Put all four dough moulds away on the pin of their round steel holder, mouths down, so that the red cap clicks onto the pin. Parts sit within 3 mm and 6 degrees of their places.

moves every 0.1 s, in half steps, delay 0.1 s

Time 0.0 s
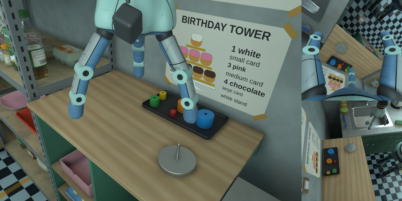C532 R496541317500600499414500551142t500418647i571541647m429541647e416481284

hold
B504501500
B515503500
B529506500
B542508500
B551510500
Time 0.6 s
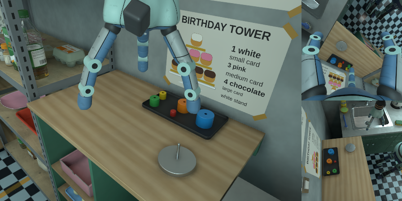C532 R500540327500600500414500551142t500418647i571541647m429541647e419481295

B557512500
B559512500
B556511500
B550510500
B541509500
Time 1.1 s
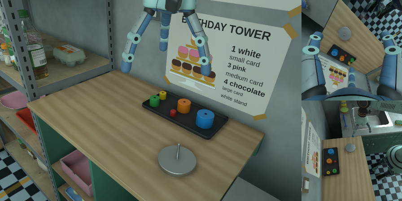C532 R510541358500600499414500551142t500418647i571541647m429541647e430481324

B528506500
B514503500
hold
hold
hold
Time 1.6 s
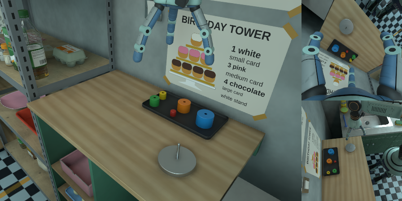C532 R513541364500600499414500551142t500418647i571541647m429541647e432481332

hold
hold
hold
hold
R501512517501502498500t500507500i494497500m506497500
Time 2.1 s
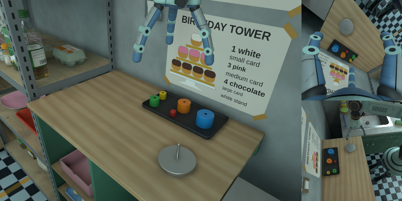C532 R513541365500600499414500551142t500418647i571541647m429541647e432481332

R502526539503506499500t500512500i490494500m510494500
R505542561503506499500t500511500i490494500m510494500
R507554577504506498500t500509499i491495499m509495499
R506562586504506498500t500506500i491495500m509495500
R506562590504506498500t500505500i490495500m510495500
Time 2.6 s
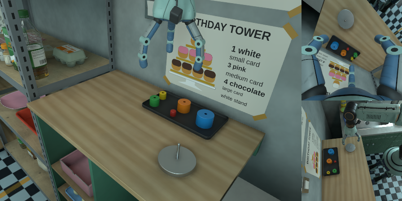C532 R514553382501600501417500556116t500433647i557533647m443533647e437484338

R505564592504506498500t500505500i490494500m510494500
R505564592504506498500t500507500i490494500m510494500
R507564591507506497500t500508500i490494500m510494500
R507564591507506497500t500508500i490494500m510494500
R506564590504506498500t500508500i490494500m510494500
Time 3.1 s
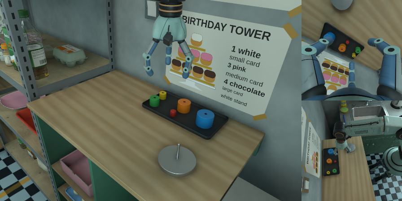C532 R515570407503600504420500560087t500443647i542525647m458525647e446492350

R506564590504506498500t500508500i490494500m510494500
R506564593507506497500t500509500i489494500m511494500
R507564591507506497500t500510500i489494500m511494500
R507564591504506498500t500512500i495497500m505497500
R506564593504506498500t500512500i495497500m505497500
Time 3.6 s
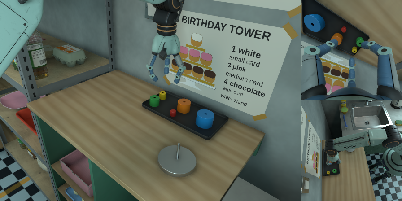C532 R516588432505600506424500565056t500457647i528516647m472516647e454507366

R507566589505506496500t500512500
R506566579507506497500t500503499i494497498m506497498
R504560559506506499500t500511497i484491494m516491494
R503550537504504498500t500504499i496497499m504497499
R503530518504502498500t500511497i490494496m510494496
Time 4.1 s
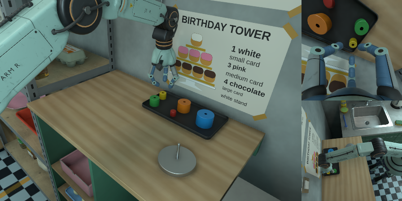C532 R517604450507599509427499569029t500471645i517510644m483510644e459524378

Rt500499502i509505503m491505503
hold
Ri509505503m491505503
R500502500
R500512504
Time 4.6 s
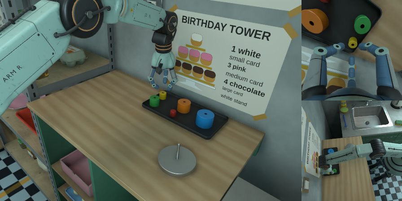C532 R518606451508599510427499569042t500471647i525514646m475514646e459525378

R499524506500498500500
R500534504
R499538502501498498500t500506499i496498500m504498500
R500536500501496498500
R500528500501496498500t500505500
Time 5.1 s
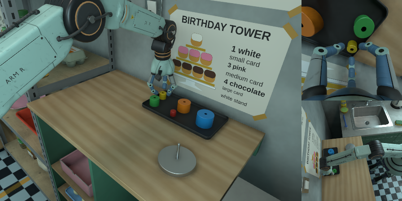C532 R517614452508599511426499567036t500475646i523513646m477513646e459528380

R500514500t500504500i496498500m504498500
R500504500t500504500i496498500m504498500
Rt500505500i496498500m504498500
Rt500504500i496498500m504498500
Rt500499500i500499500m501499500
Rt500504498i494496497m507496497
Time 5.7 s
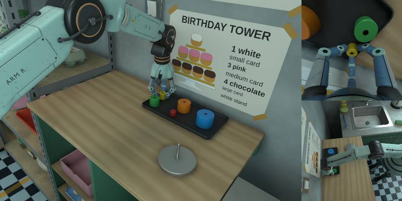C532 R517616451509599511425499567026t500480647i519511647m481511647e460528380

R500496500t500509495i487492493m513492493
R500480500t500513494i484491491m516491491
R500458500m514492492
R500434493
R501418479
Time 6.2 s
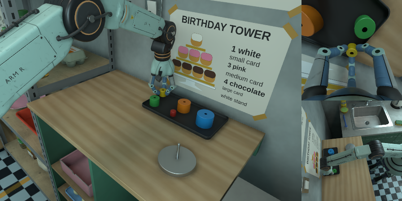C532 R517610451509599511425499567023t500480646i518510646m483510645e458524378

R504428448m513492494
R505450419
R505472400
R506490394
R506500394
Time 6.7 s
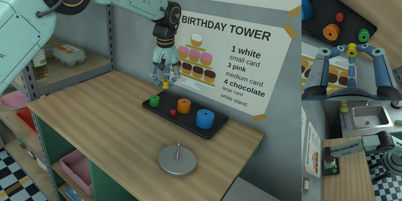C532 R519596432509599511425499567023t500481646i517510646m483509646e455506364

R506502394
R506502394
R506502394
R508502392
R508502392
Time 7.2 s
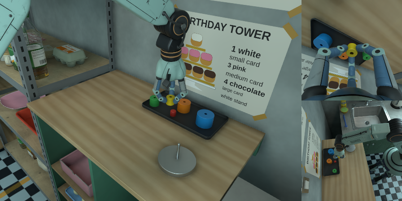C532 R521596403509599512425499566023t500481646i517510646m483509646e451494350

R506502394
R505502393
R505502395i486491493m514493493
R506502403
R506502422
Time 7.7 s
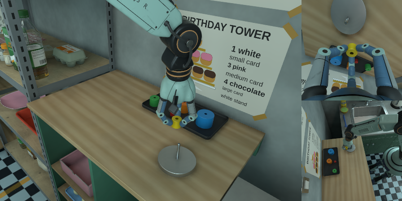C532 R522597374508599512425498566023t500481646i517510646m483510646e448488338

R504502444
R502502471
R501500491498500499500
R500500500
hold
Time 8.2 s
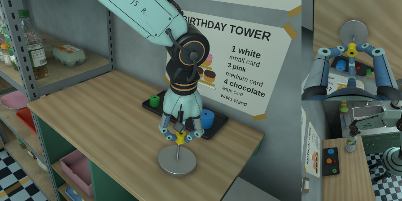C532 R523597364509599511425499566023t500481646i518510646m483510646e448487336

R500504500
R499516502
R499530502
R499536502
R500536500
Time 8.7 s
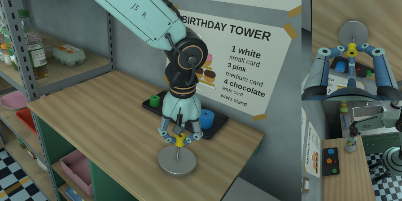C532 R523601364509599511425499566023t500481646i518510646m483510646e450489337

R500528500
R500520500
hold
Ri486490493m513491493
hold
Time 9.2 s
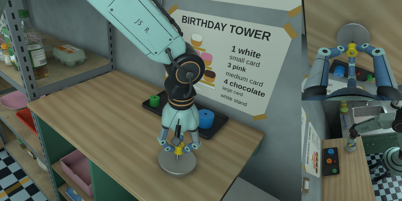C532 R523607364509599511425499566023t500481646i518510646m483510646e452490338

hold
R500516500
R500530500t500509496i489493494m510494495
R500534500t500503499i496497499m503498499
R500526500t500499500i501501500m499501500
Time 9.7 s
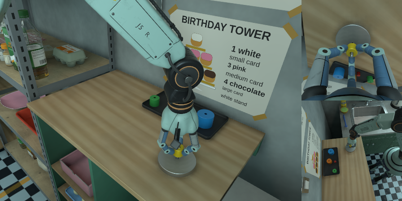C532 R523611364509599511425499566023t500480646i518510646m483509646e455492339

R500516500t500497500i503502500m497502500
Rt500495500i504502500m496502500
Ri504502500
Rm497502500
R500496500t500495500i505503500m495503500
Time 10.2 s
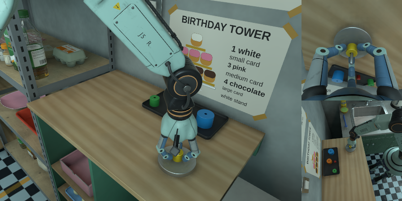C532 R523614364509599511425499566033t500475646i522512646m479512646e456493339

R500478500499500502500t500491500i507505500m492505500
R499458502496500502500
R498434511496500502500
R495420527498500503500i502501500
R490442559498500503500
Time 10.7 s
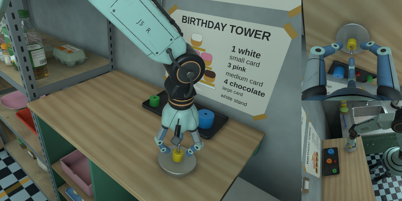C532 R523603366507599509425500566051t500466646i529517646m471517646e450489338

R485474589496500502500
R482496606496500502500
R480504610498500503500
R481508608498500503500
R480508605498500503500
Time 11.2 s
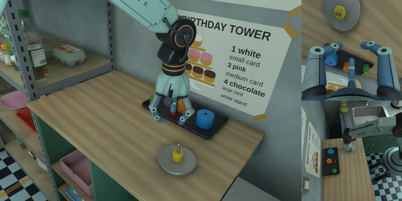C532 R518598391505600505425500567052t500466646i529517646m471517646e450494349

R481508608498500503500
R481508608498500503500
R481508608
R482508606499500502500
R481512603498500503500
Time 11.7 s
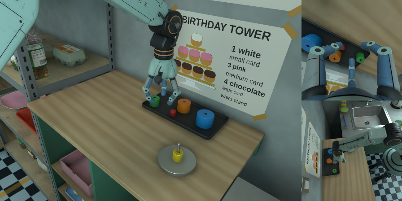C532 R512600420503600502426500567052t500466646i529517646m471517646e453505364

R483520597498500503500
R488532570
R493538538499500502500
R498526515
hold
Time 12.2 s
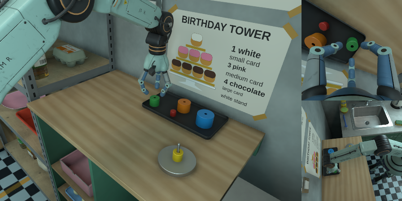C532 R509607439500600499426501567052t500466646i529517646m471517646e456518375

hold
hold
hold
R500516500
R500532500t500504500i496498500m503498500
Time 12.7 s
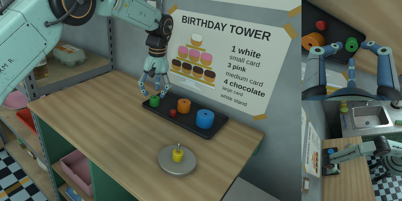C532 R509608439500600500426500567052t500466646i529517646m471517646e456518375

R500538500
R500534500t500504500i496498500
R500520500t500504500i496498500m503498500
R500506500t500504500i496498500m503498500
Rt500504500i496498500m503498500
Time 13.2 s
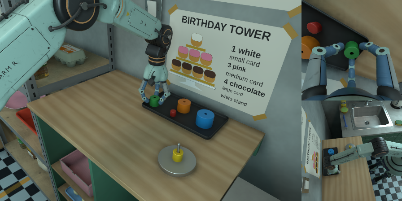C532 R509615439500600500426500567042t500471646i525514646m474515646e457520377

Rt500504500i496498500m503498500
Rt500504500i496498500m503498500
Rt500499500i501500500m501500500
R500498500t500504498i494496497m505497498
R500480500t500509496i488492494m512494495
R499458497t500513495i483490492m516491493
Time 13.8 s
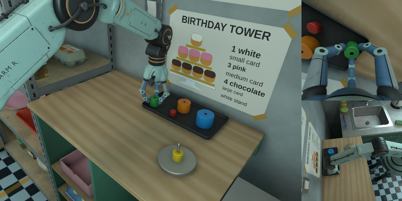C532 R509615439500600500426500567035t500474646i522513646m477513646e457520376

R501432491
R503418480
R510428450i485492493
R514450420
R518472401
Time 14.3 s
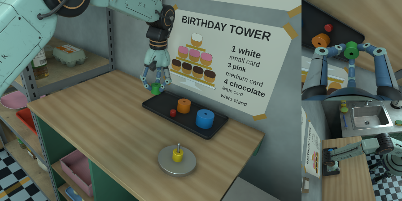C532 R510597431501600500426500567033t500475646i520512646m478513646e454508367

R520490395
R520500395
R519502397
R520502395
R520504395
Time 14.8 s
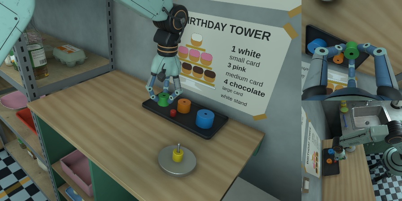C532 R516595403500600501426500567033t500475646i520512646m478513646e452496352

R518504394
R520502395
R519502399
R517502403
R514502420
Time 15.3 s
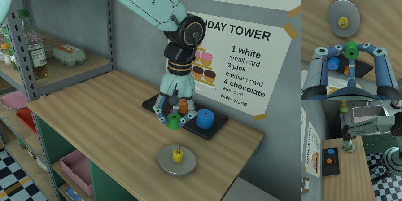C532 R521596374500600501426499567033t500475646i520512646m478513646e451491341

R511502444
R505502473
R501500491
hold
hold
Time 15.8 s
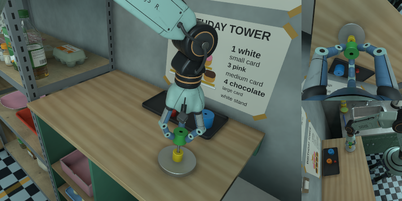C532 R523596364500600500426500567033t500475646i520512646m478513646e451490338

R499518502
R499538502
R500544500i486491493m514491493
R502540501
R500532500
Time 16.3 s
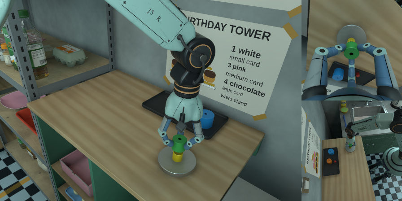C532 R523605364500600500426500567033t500475646i520512646m478512646e455493340

R498522499
R500510500
hold
hold
hold
R500512500
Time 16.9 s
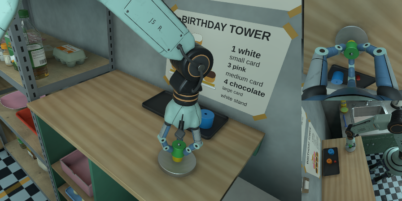C532 R523608364500600500426500567033t500475646i520512646m478512646e456494341

R500524500t500509497i490494496m511493496
R500526500t500503499i496498499m504498499
R500522500t500499500i501501500m499501500
R500512500t500497500i503501500m497502500
R500504500t500495500i504502500m496502500
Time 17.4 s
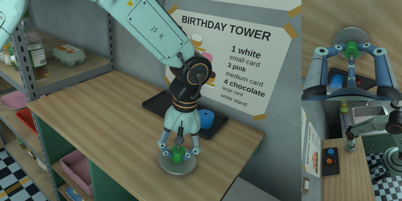C532 R523613364500600500426500567036t500474646i521513646m476513646e459496342

hold
Ri504502500m498501500
R500498500t500495500i506504500m496503500
R500480500t500491500i509505500m493505500
R501456503501502498500
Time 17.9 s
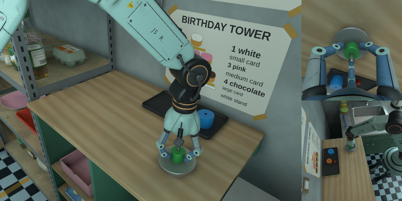C532 R523613364500600500426500567048t500468646i527516646m472516646e458495341

R503434514504502498500
R505424531504502498500
R512446564i501501500
R520478594501502498500
R524500606501502498500
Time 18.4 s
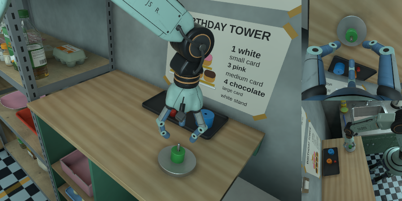C532 R525597374502600502427500568062t500461646i534519646m466519646e454494344

R524506606503502499500
R523508608504502498500
R521508607504502498500
R523508608504502498500
R523510608504502498500
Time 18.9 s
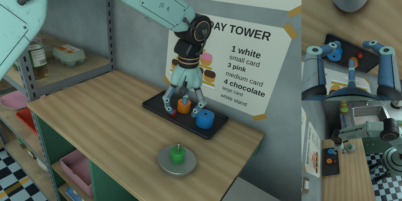C532 R531599404503600503428500570062t500461646i534520646m466519646e462507358

R522512605504502498500
R521516600504502498500
R517526576505504496500
R512532550
R504520524
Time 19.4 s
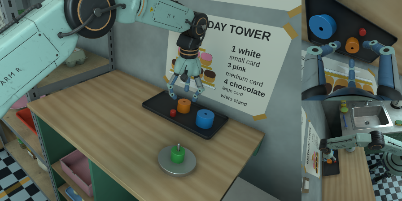C532 R536604429506600505430500572062t500461646i534520646m466519646e468525370

hold
R501500498
hold
hold
hold
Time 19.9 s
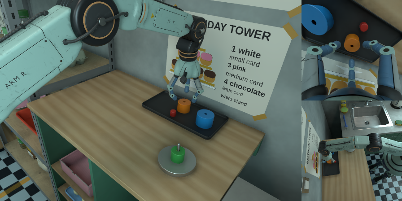C532 R536606430506600506430500572062t500461646i534520646m466519646e468526370

R500518500
R500536500t500504500i496498500m504498500
R502544501
R502538501i496498500
R500522500t500504500i496498500m504498500
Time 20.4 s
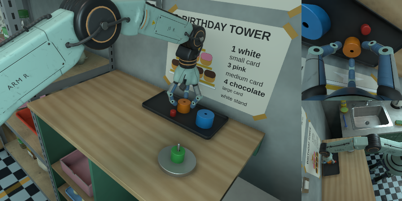C532 R537614431506600506430500572055t500464646i531518646m469518646e469529371

Rt500504500i496498500m504498500
Rt500504500i497498500
R500500500t500504500i497498500m503498500
Rt500504500i497498500m503498500
Rt500499500i501500500m500499500
R500496500t500504499i495496498m505497498
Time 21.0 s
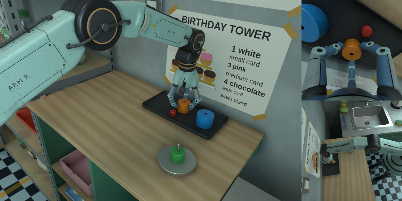C532 R537615430506600506430500572046t500469646i527516647m473516646e469529371

R500480500t500509497i488493496m512493496
R501458498t500514495i483490493m516491493
R497430489i484491494m515491494
R494414475t500512496
R487426445
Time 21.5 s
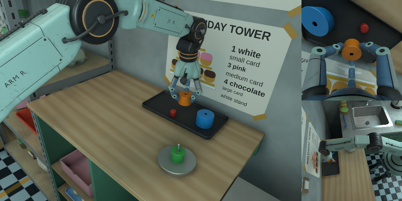C532 R536601428506600506430500572043t500470646i525515646m475515646e467522368

R481452416
R480476399
R478492395
R477500392
R476502389
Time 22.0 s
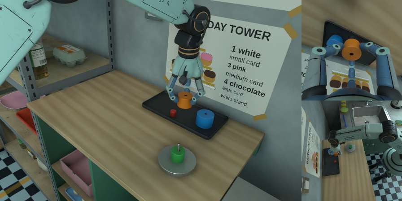C532 R531594401506600507430500572043t500470646i525515646m475514646e458501353

R477504392
R477504392
R478502395
R479502400
R483502417
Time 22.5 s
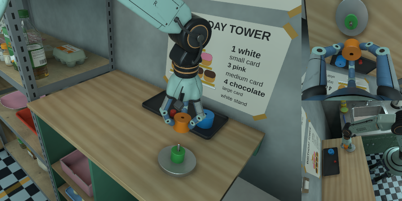C532 R525595372506600507430499572043t500470646i525515646m475514646e450490340

R488502443
R494502471
R499500490
hold
hold
R499520502
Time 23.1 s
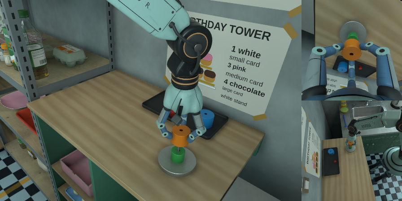C532 R523595364506600506430500571043t500470646i525515646m475514646e448488337

R499540502
R499548502
R500546500
R500536500i486490494m515492495
R500524500
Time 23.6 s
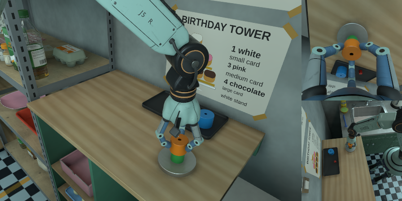C532 R523606364506600506430500571043t500470646i525515646m475514646e453491339

R500512500
hold
hold
hold
R500508500
R500518500t500509497i489493496m511494496
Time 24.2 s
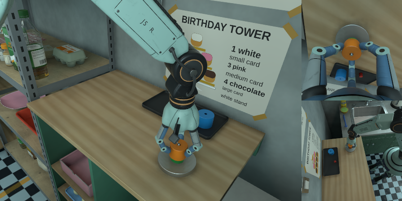C532 R523608364506600506430500571043t500470646i526514646m475515646e454492339

R500520500t500503499i496498499m504498499
R500516500t500499500i501501500m499500500
R500510500t500497500i503501500m497502500
Rt500495500i504502500m496502500
Rt500494500i505503500m494504500
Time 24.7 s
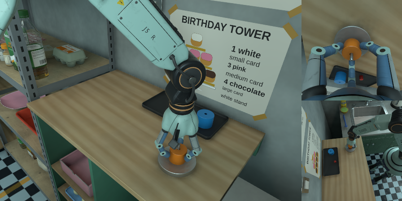C532 R523612364506600506430500571048t500467646i528516646m473516646e456493340

Rm495503500
R500496500t500495500i505504500m494503500
R500480500t500493500i507505500m493504500
R501460503m494503500
R509438512
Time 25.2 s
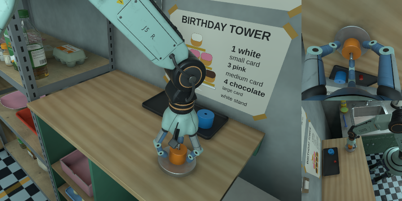C532 R523609364506600506430500571066t500459646i535521646m465521646e454492339

R518430528497500501500
R535452554
R551482578499500502500
R561502589499500502500
R560510590
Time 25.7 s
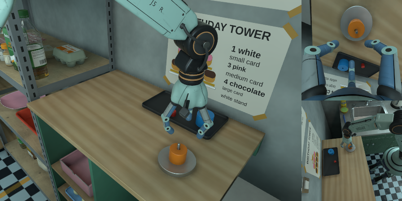C532 R532598378505600504430500571072t500456646i538522646m462522646e459497345

R558512589500500500500
R558512589500500500500
R557514587
R554518580500500500500
R540526562
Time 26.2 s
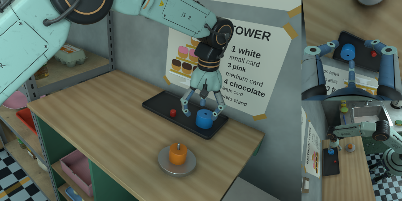C532 R547601402504600503430501572072t500456646i538522646m462522646e473520358

R525532539
R514520520
hold
R500500500500500500500
hold
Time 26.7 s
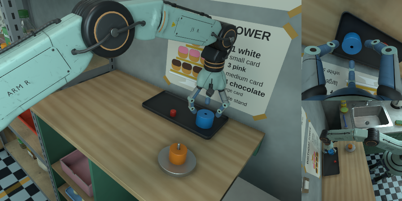C532 R552606410504600503430501572072t500456646i538522646m462522646e477529362

hold
R501516498
R501530498t500505500i496497500m504498500
R500536500
R502532501m504498500
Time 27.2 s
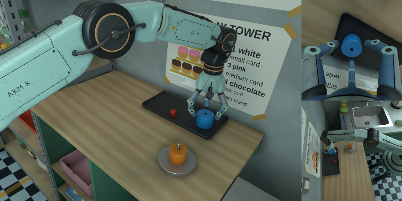C532 R552610409504600502430501572069t500458646i537521646m463521646e478530362

R500520500t500504500i496498500m504498500
Rt500504500i496498500m504497500
Rt500504500i496498500
Rt500504500i496498500m504497500
Rt500499500i496498500m500500501
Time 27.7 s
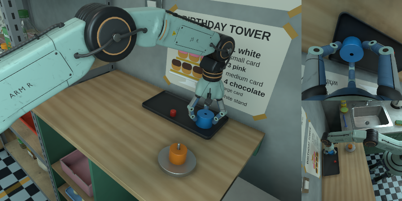C532 R552614409504600503430501572056t500464646i531518646m468518647e478531362

Rt500501500i497499500m503498500
R500498500t500507498i491495497m509495497
R500480500t500513496i486492495m516491494
R500458500t500514496i485491494m517490493
R495430492
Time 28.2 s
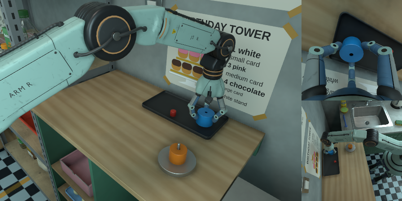C532 R552609409504600503430501572053t500465646i530517646m470518646e477529362

R488416481m516490495
R471428456m515490495
R454450430
R445474414
R442492411
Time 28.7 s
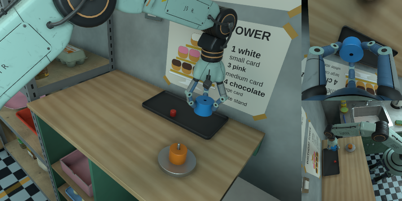C532 R543593395504600503430501572053t500465646i529517646m470517646e467508353

R440500410
R440502410
R441504412
R445504417
R456504433
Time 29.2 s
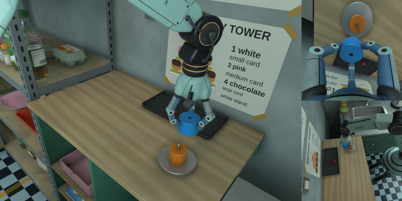C532 R527594371504600503430501572053t500465646i529517646m470517646e452491340

R468502452
R484502476
R495500492
hold
hold
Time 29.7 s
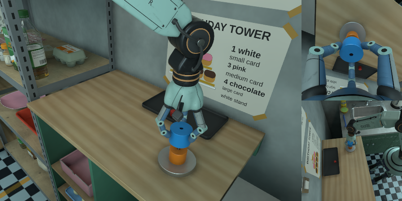C532 R523594364504600503430501572053t500465646i529517646m470517646e449489337

R500514500
R498530499
R500544500
R500546500
R500540500
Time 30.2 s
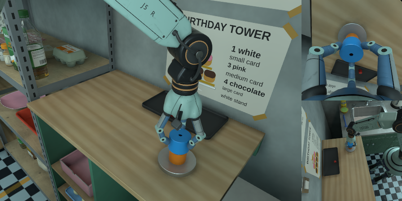C532 R523603364503600503430501572053t500465646i529517646m470517646e452491339

R500532500i486491495m515489494
R500522500
R500516500
R500510500
hold
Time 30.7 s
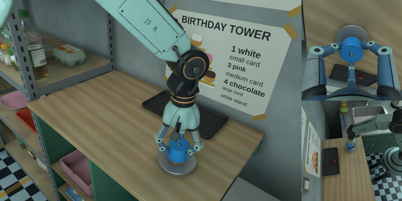C532 R523609364504600503430501572053t500465646i529517646m470517646e455493340

hold
hold
R500510500t500507499i493495498m508495498
R500520500t500501500i499500500m501500500
R500514500t500498500i502501500m498501500
Rt500496500i503502500m496502500
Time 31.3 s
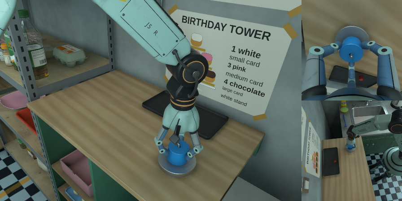C532 R523611364504600503430501572055t500464646i530517646m469518646e456494341

Rt500494500i506503500m494503500
R500502500t500494500i506503500
Rt500497500
hold
R500490500500502500500
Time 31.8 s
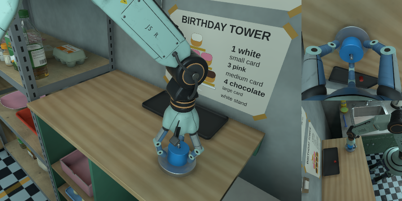C532 R523611364504600503430501572068t500458646i536521646m463521646e456494341

R500472500
R499452509499504502500
R500434523499506502500
R503442549t500511500i490495500m510494500
R506470579499504502500
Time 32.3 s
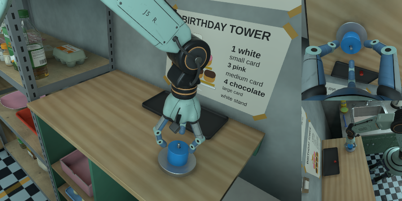C532 R523600368503600502433501574068t500458646i537521646m463521646e452491340

R507496596499504502500t500512500i490495500m510494500
R507506603501504503500t500510500i491495500m509495500
R506508602501504503500t500503499i497498499m504498499
R504508601499504502500t500503500i498499500m503498500
R506510602500504500500
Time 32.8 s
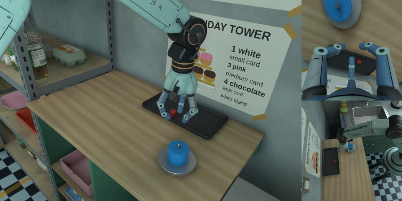C532 R524599394501600501436501577039t500473646i524514646m476513646e457500353

R507512603502506501500t500506499i493496499m507496498
R506520597502506501500t500502501i498499501m502499501
R504534585502504501500t500501500i499499500m503499500
R505546561502504501500t500506498i494496497m507496497
R504552528502504501500t500499500i500500501m499501500
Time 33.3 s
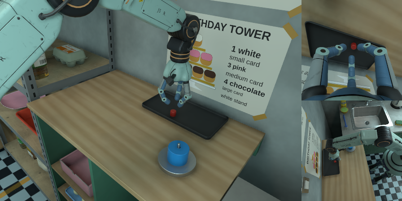C532 R525605419500600500439500579033t500476646i522513646m480512646e463515366

R501540506500504500500
R499518497500502500500i503502502
hold
hold
R500510500
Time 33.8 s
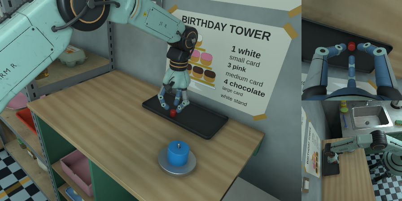C532 R526612421500600500441500581033t500475646i521512647m479512646e464518368

R500522500
R500526500
R500524500t500504500i496498500m504498500
R500516500
R500508500t500505500i496498500
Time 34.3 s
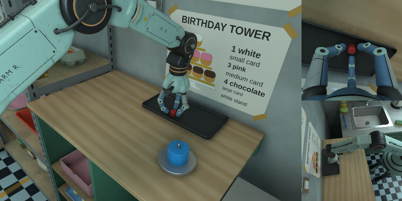C532 R526617421500600500441500581031t500477646i520512647m480512646e465520369

Rt500505500i496497500m504498500
Rt500504500i496497500m504498500
R500500500t500504500i496497500m504498500
Rt500505500i495497500m504498500
Rt500502499i496498498m503498499
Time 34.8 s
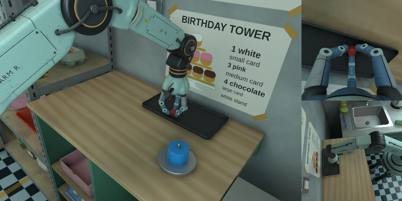C532 R526618421500600500441500581019t500483647i515509647m485509647e465520369

Rt500508496i489494494m510494494
R500498500t500513492i482490488m518490489
R500484500t500516491i480488487m520489487
R500464500m519490489
R499440494t500514493i481489488
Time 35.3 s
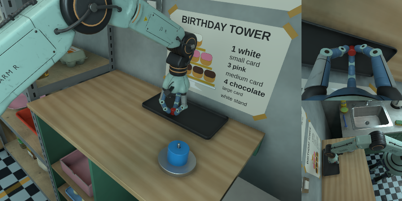C532 R526614421500600500441500581016t500484645i514508646m486508646e465519368

R498424487
R498428461
R497444432
R497466414
R496484404
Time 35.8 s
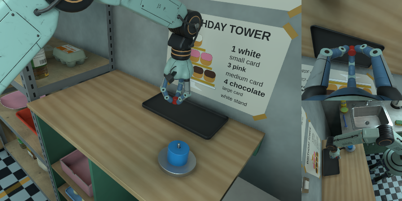C532 R525598408500600500441500581016t500484646i514508646m486508646e460505358

R494498403
R495502401
R495504401
R496502404
R495502405
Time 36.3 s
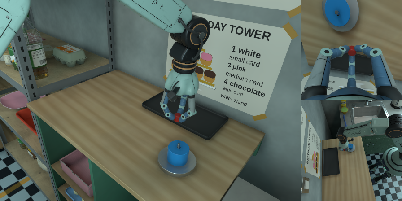C532 R524598381500600501441499581016t500484646i514508646m486508646e455495346

R495502412
R496504430
R498502450
R500500474
R500500493
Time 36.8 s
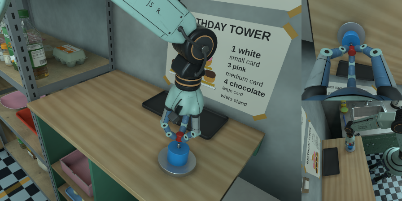C532 R523598364500600501441499581016t500484646i514508646m486508646e453491339

hold
hold
R500510500
R500518500
R500520500
R500516500
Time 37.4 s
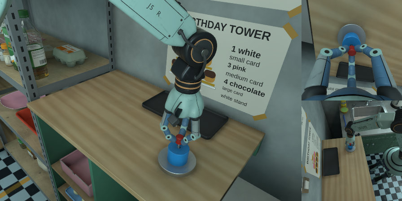C532 R523601364500600500441500581016t500484646i514508646m486508646e454492340

R500510500
hold
hold
hold
R500506500
R500514500
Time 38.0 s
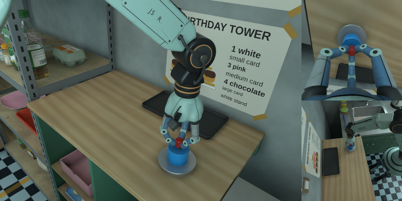C532 R523603364500600500441500581016t500484646i514508646m486508646e455493340

R500518500
R500516500
hold
hold
R502506501
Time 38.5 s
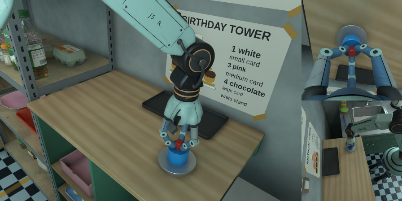C532 R523605364500600500441500581015t500485645i514508646m486508645e455493340

R502502501
R502498501i482488488m519491489
R500496500
R500496500
hold
hold
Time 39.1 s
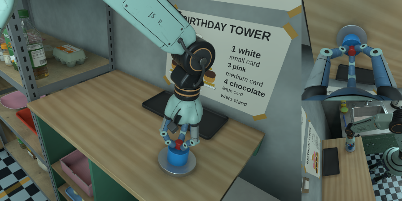C532 R523604364500600500441500581017t500484646i515508646m486508646e455493340

Rt500507497i490494495m510495495
Rt500500499i499500500m501500500
Rt500498500i502501500m498501500
Rt500496500i503502500m497502500
Rt500494500i505503499m494503499
Rt500493500i505503500m494503500
Rt500495501
hold
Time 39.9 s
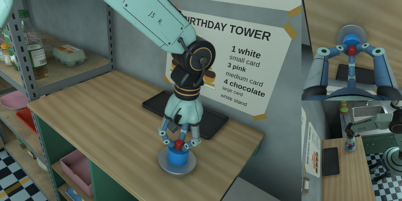C532 R523604364500600500441500581030t500476646i520511646m480512646e455493340

R500492500t500492501i507505501m492504501
R500480500m493504501
R500462500i506504500
R500444500
R500432500
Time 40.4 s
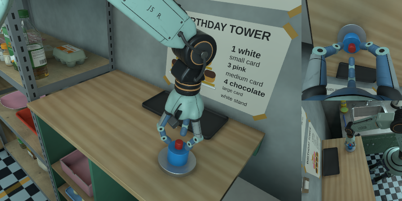C532 R523598364500600500441500581047t500468647i527516647m473516647e452490339

R500430500
R500438500
R500454500
R500472500
hold
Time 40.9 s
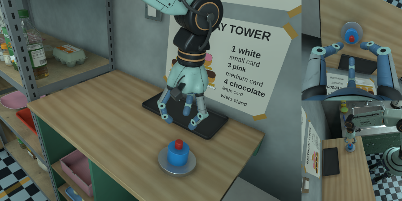C532 R523582364500600500441500581048t500468647i528516646m472516647e447487337

hold
hold
hold
hold
hold
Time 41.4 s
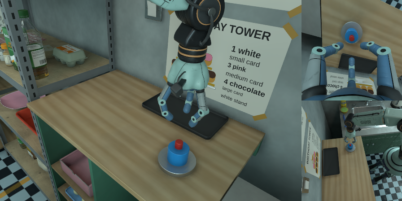C532 R523581364500600500441500581048t500468647i528516646m472516647e447487337

hold
hold
hold
hold
hold
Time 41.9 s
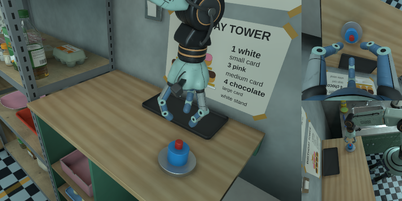C532 R523582364500600500441500581048t500468647i528516646m472516647e447487337

done
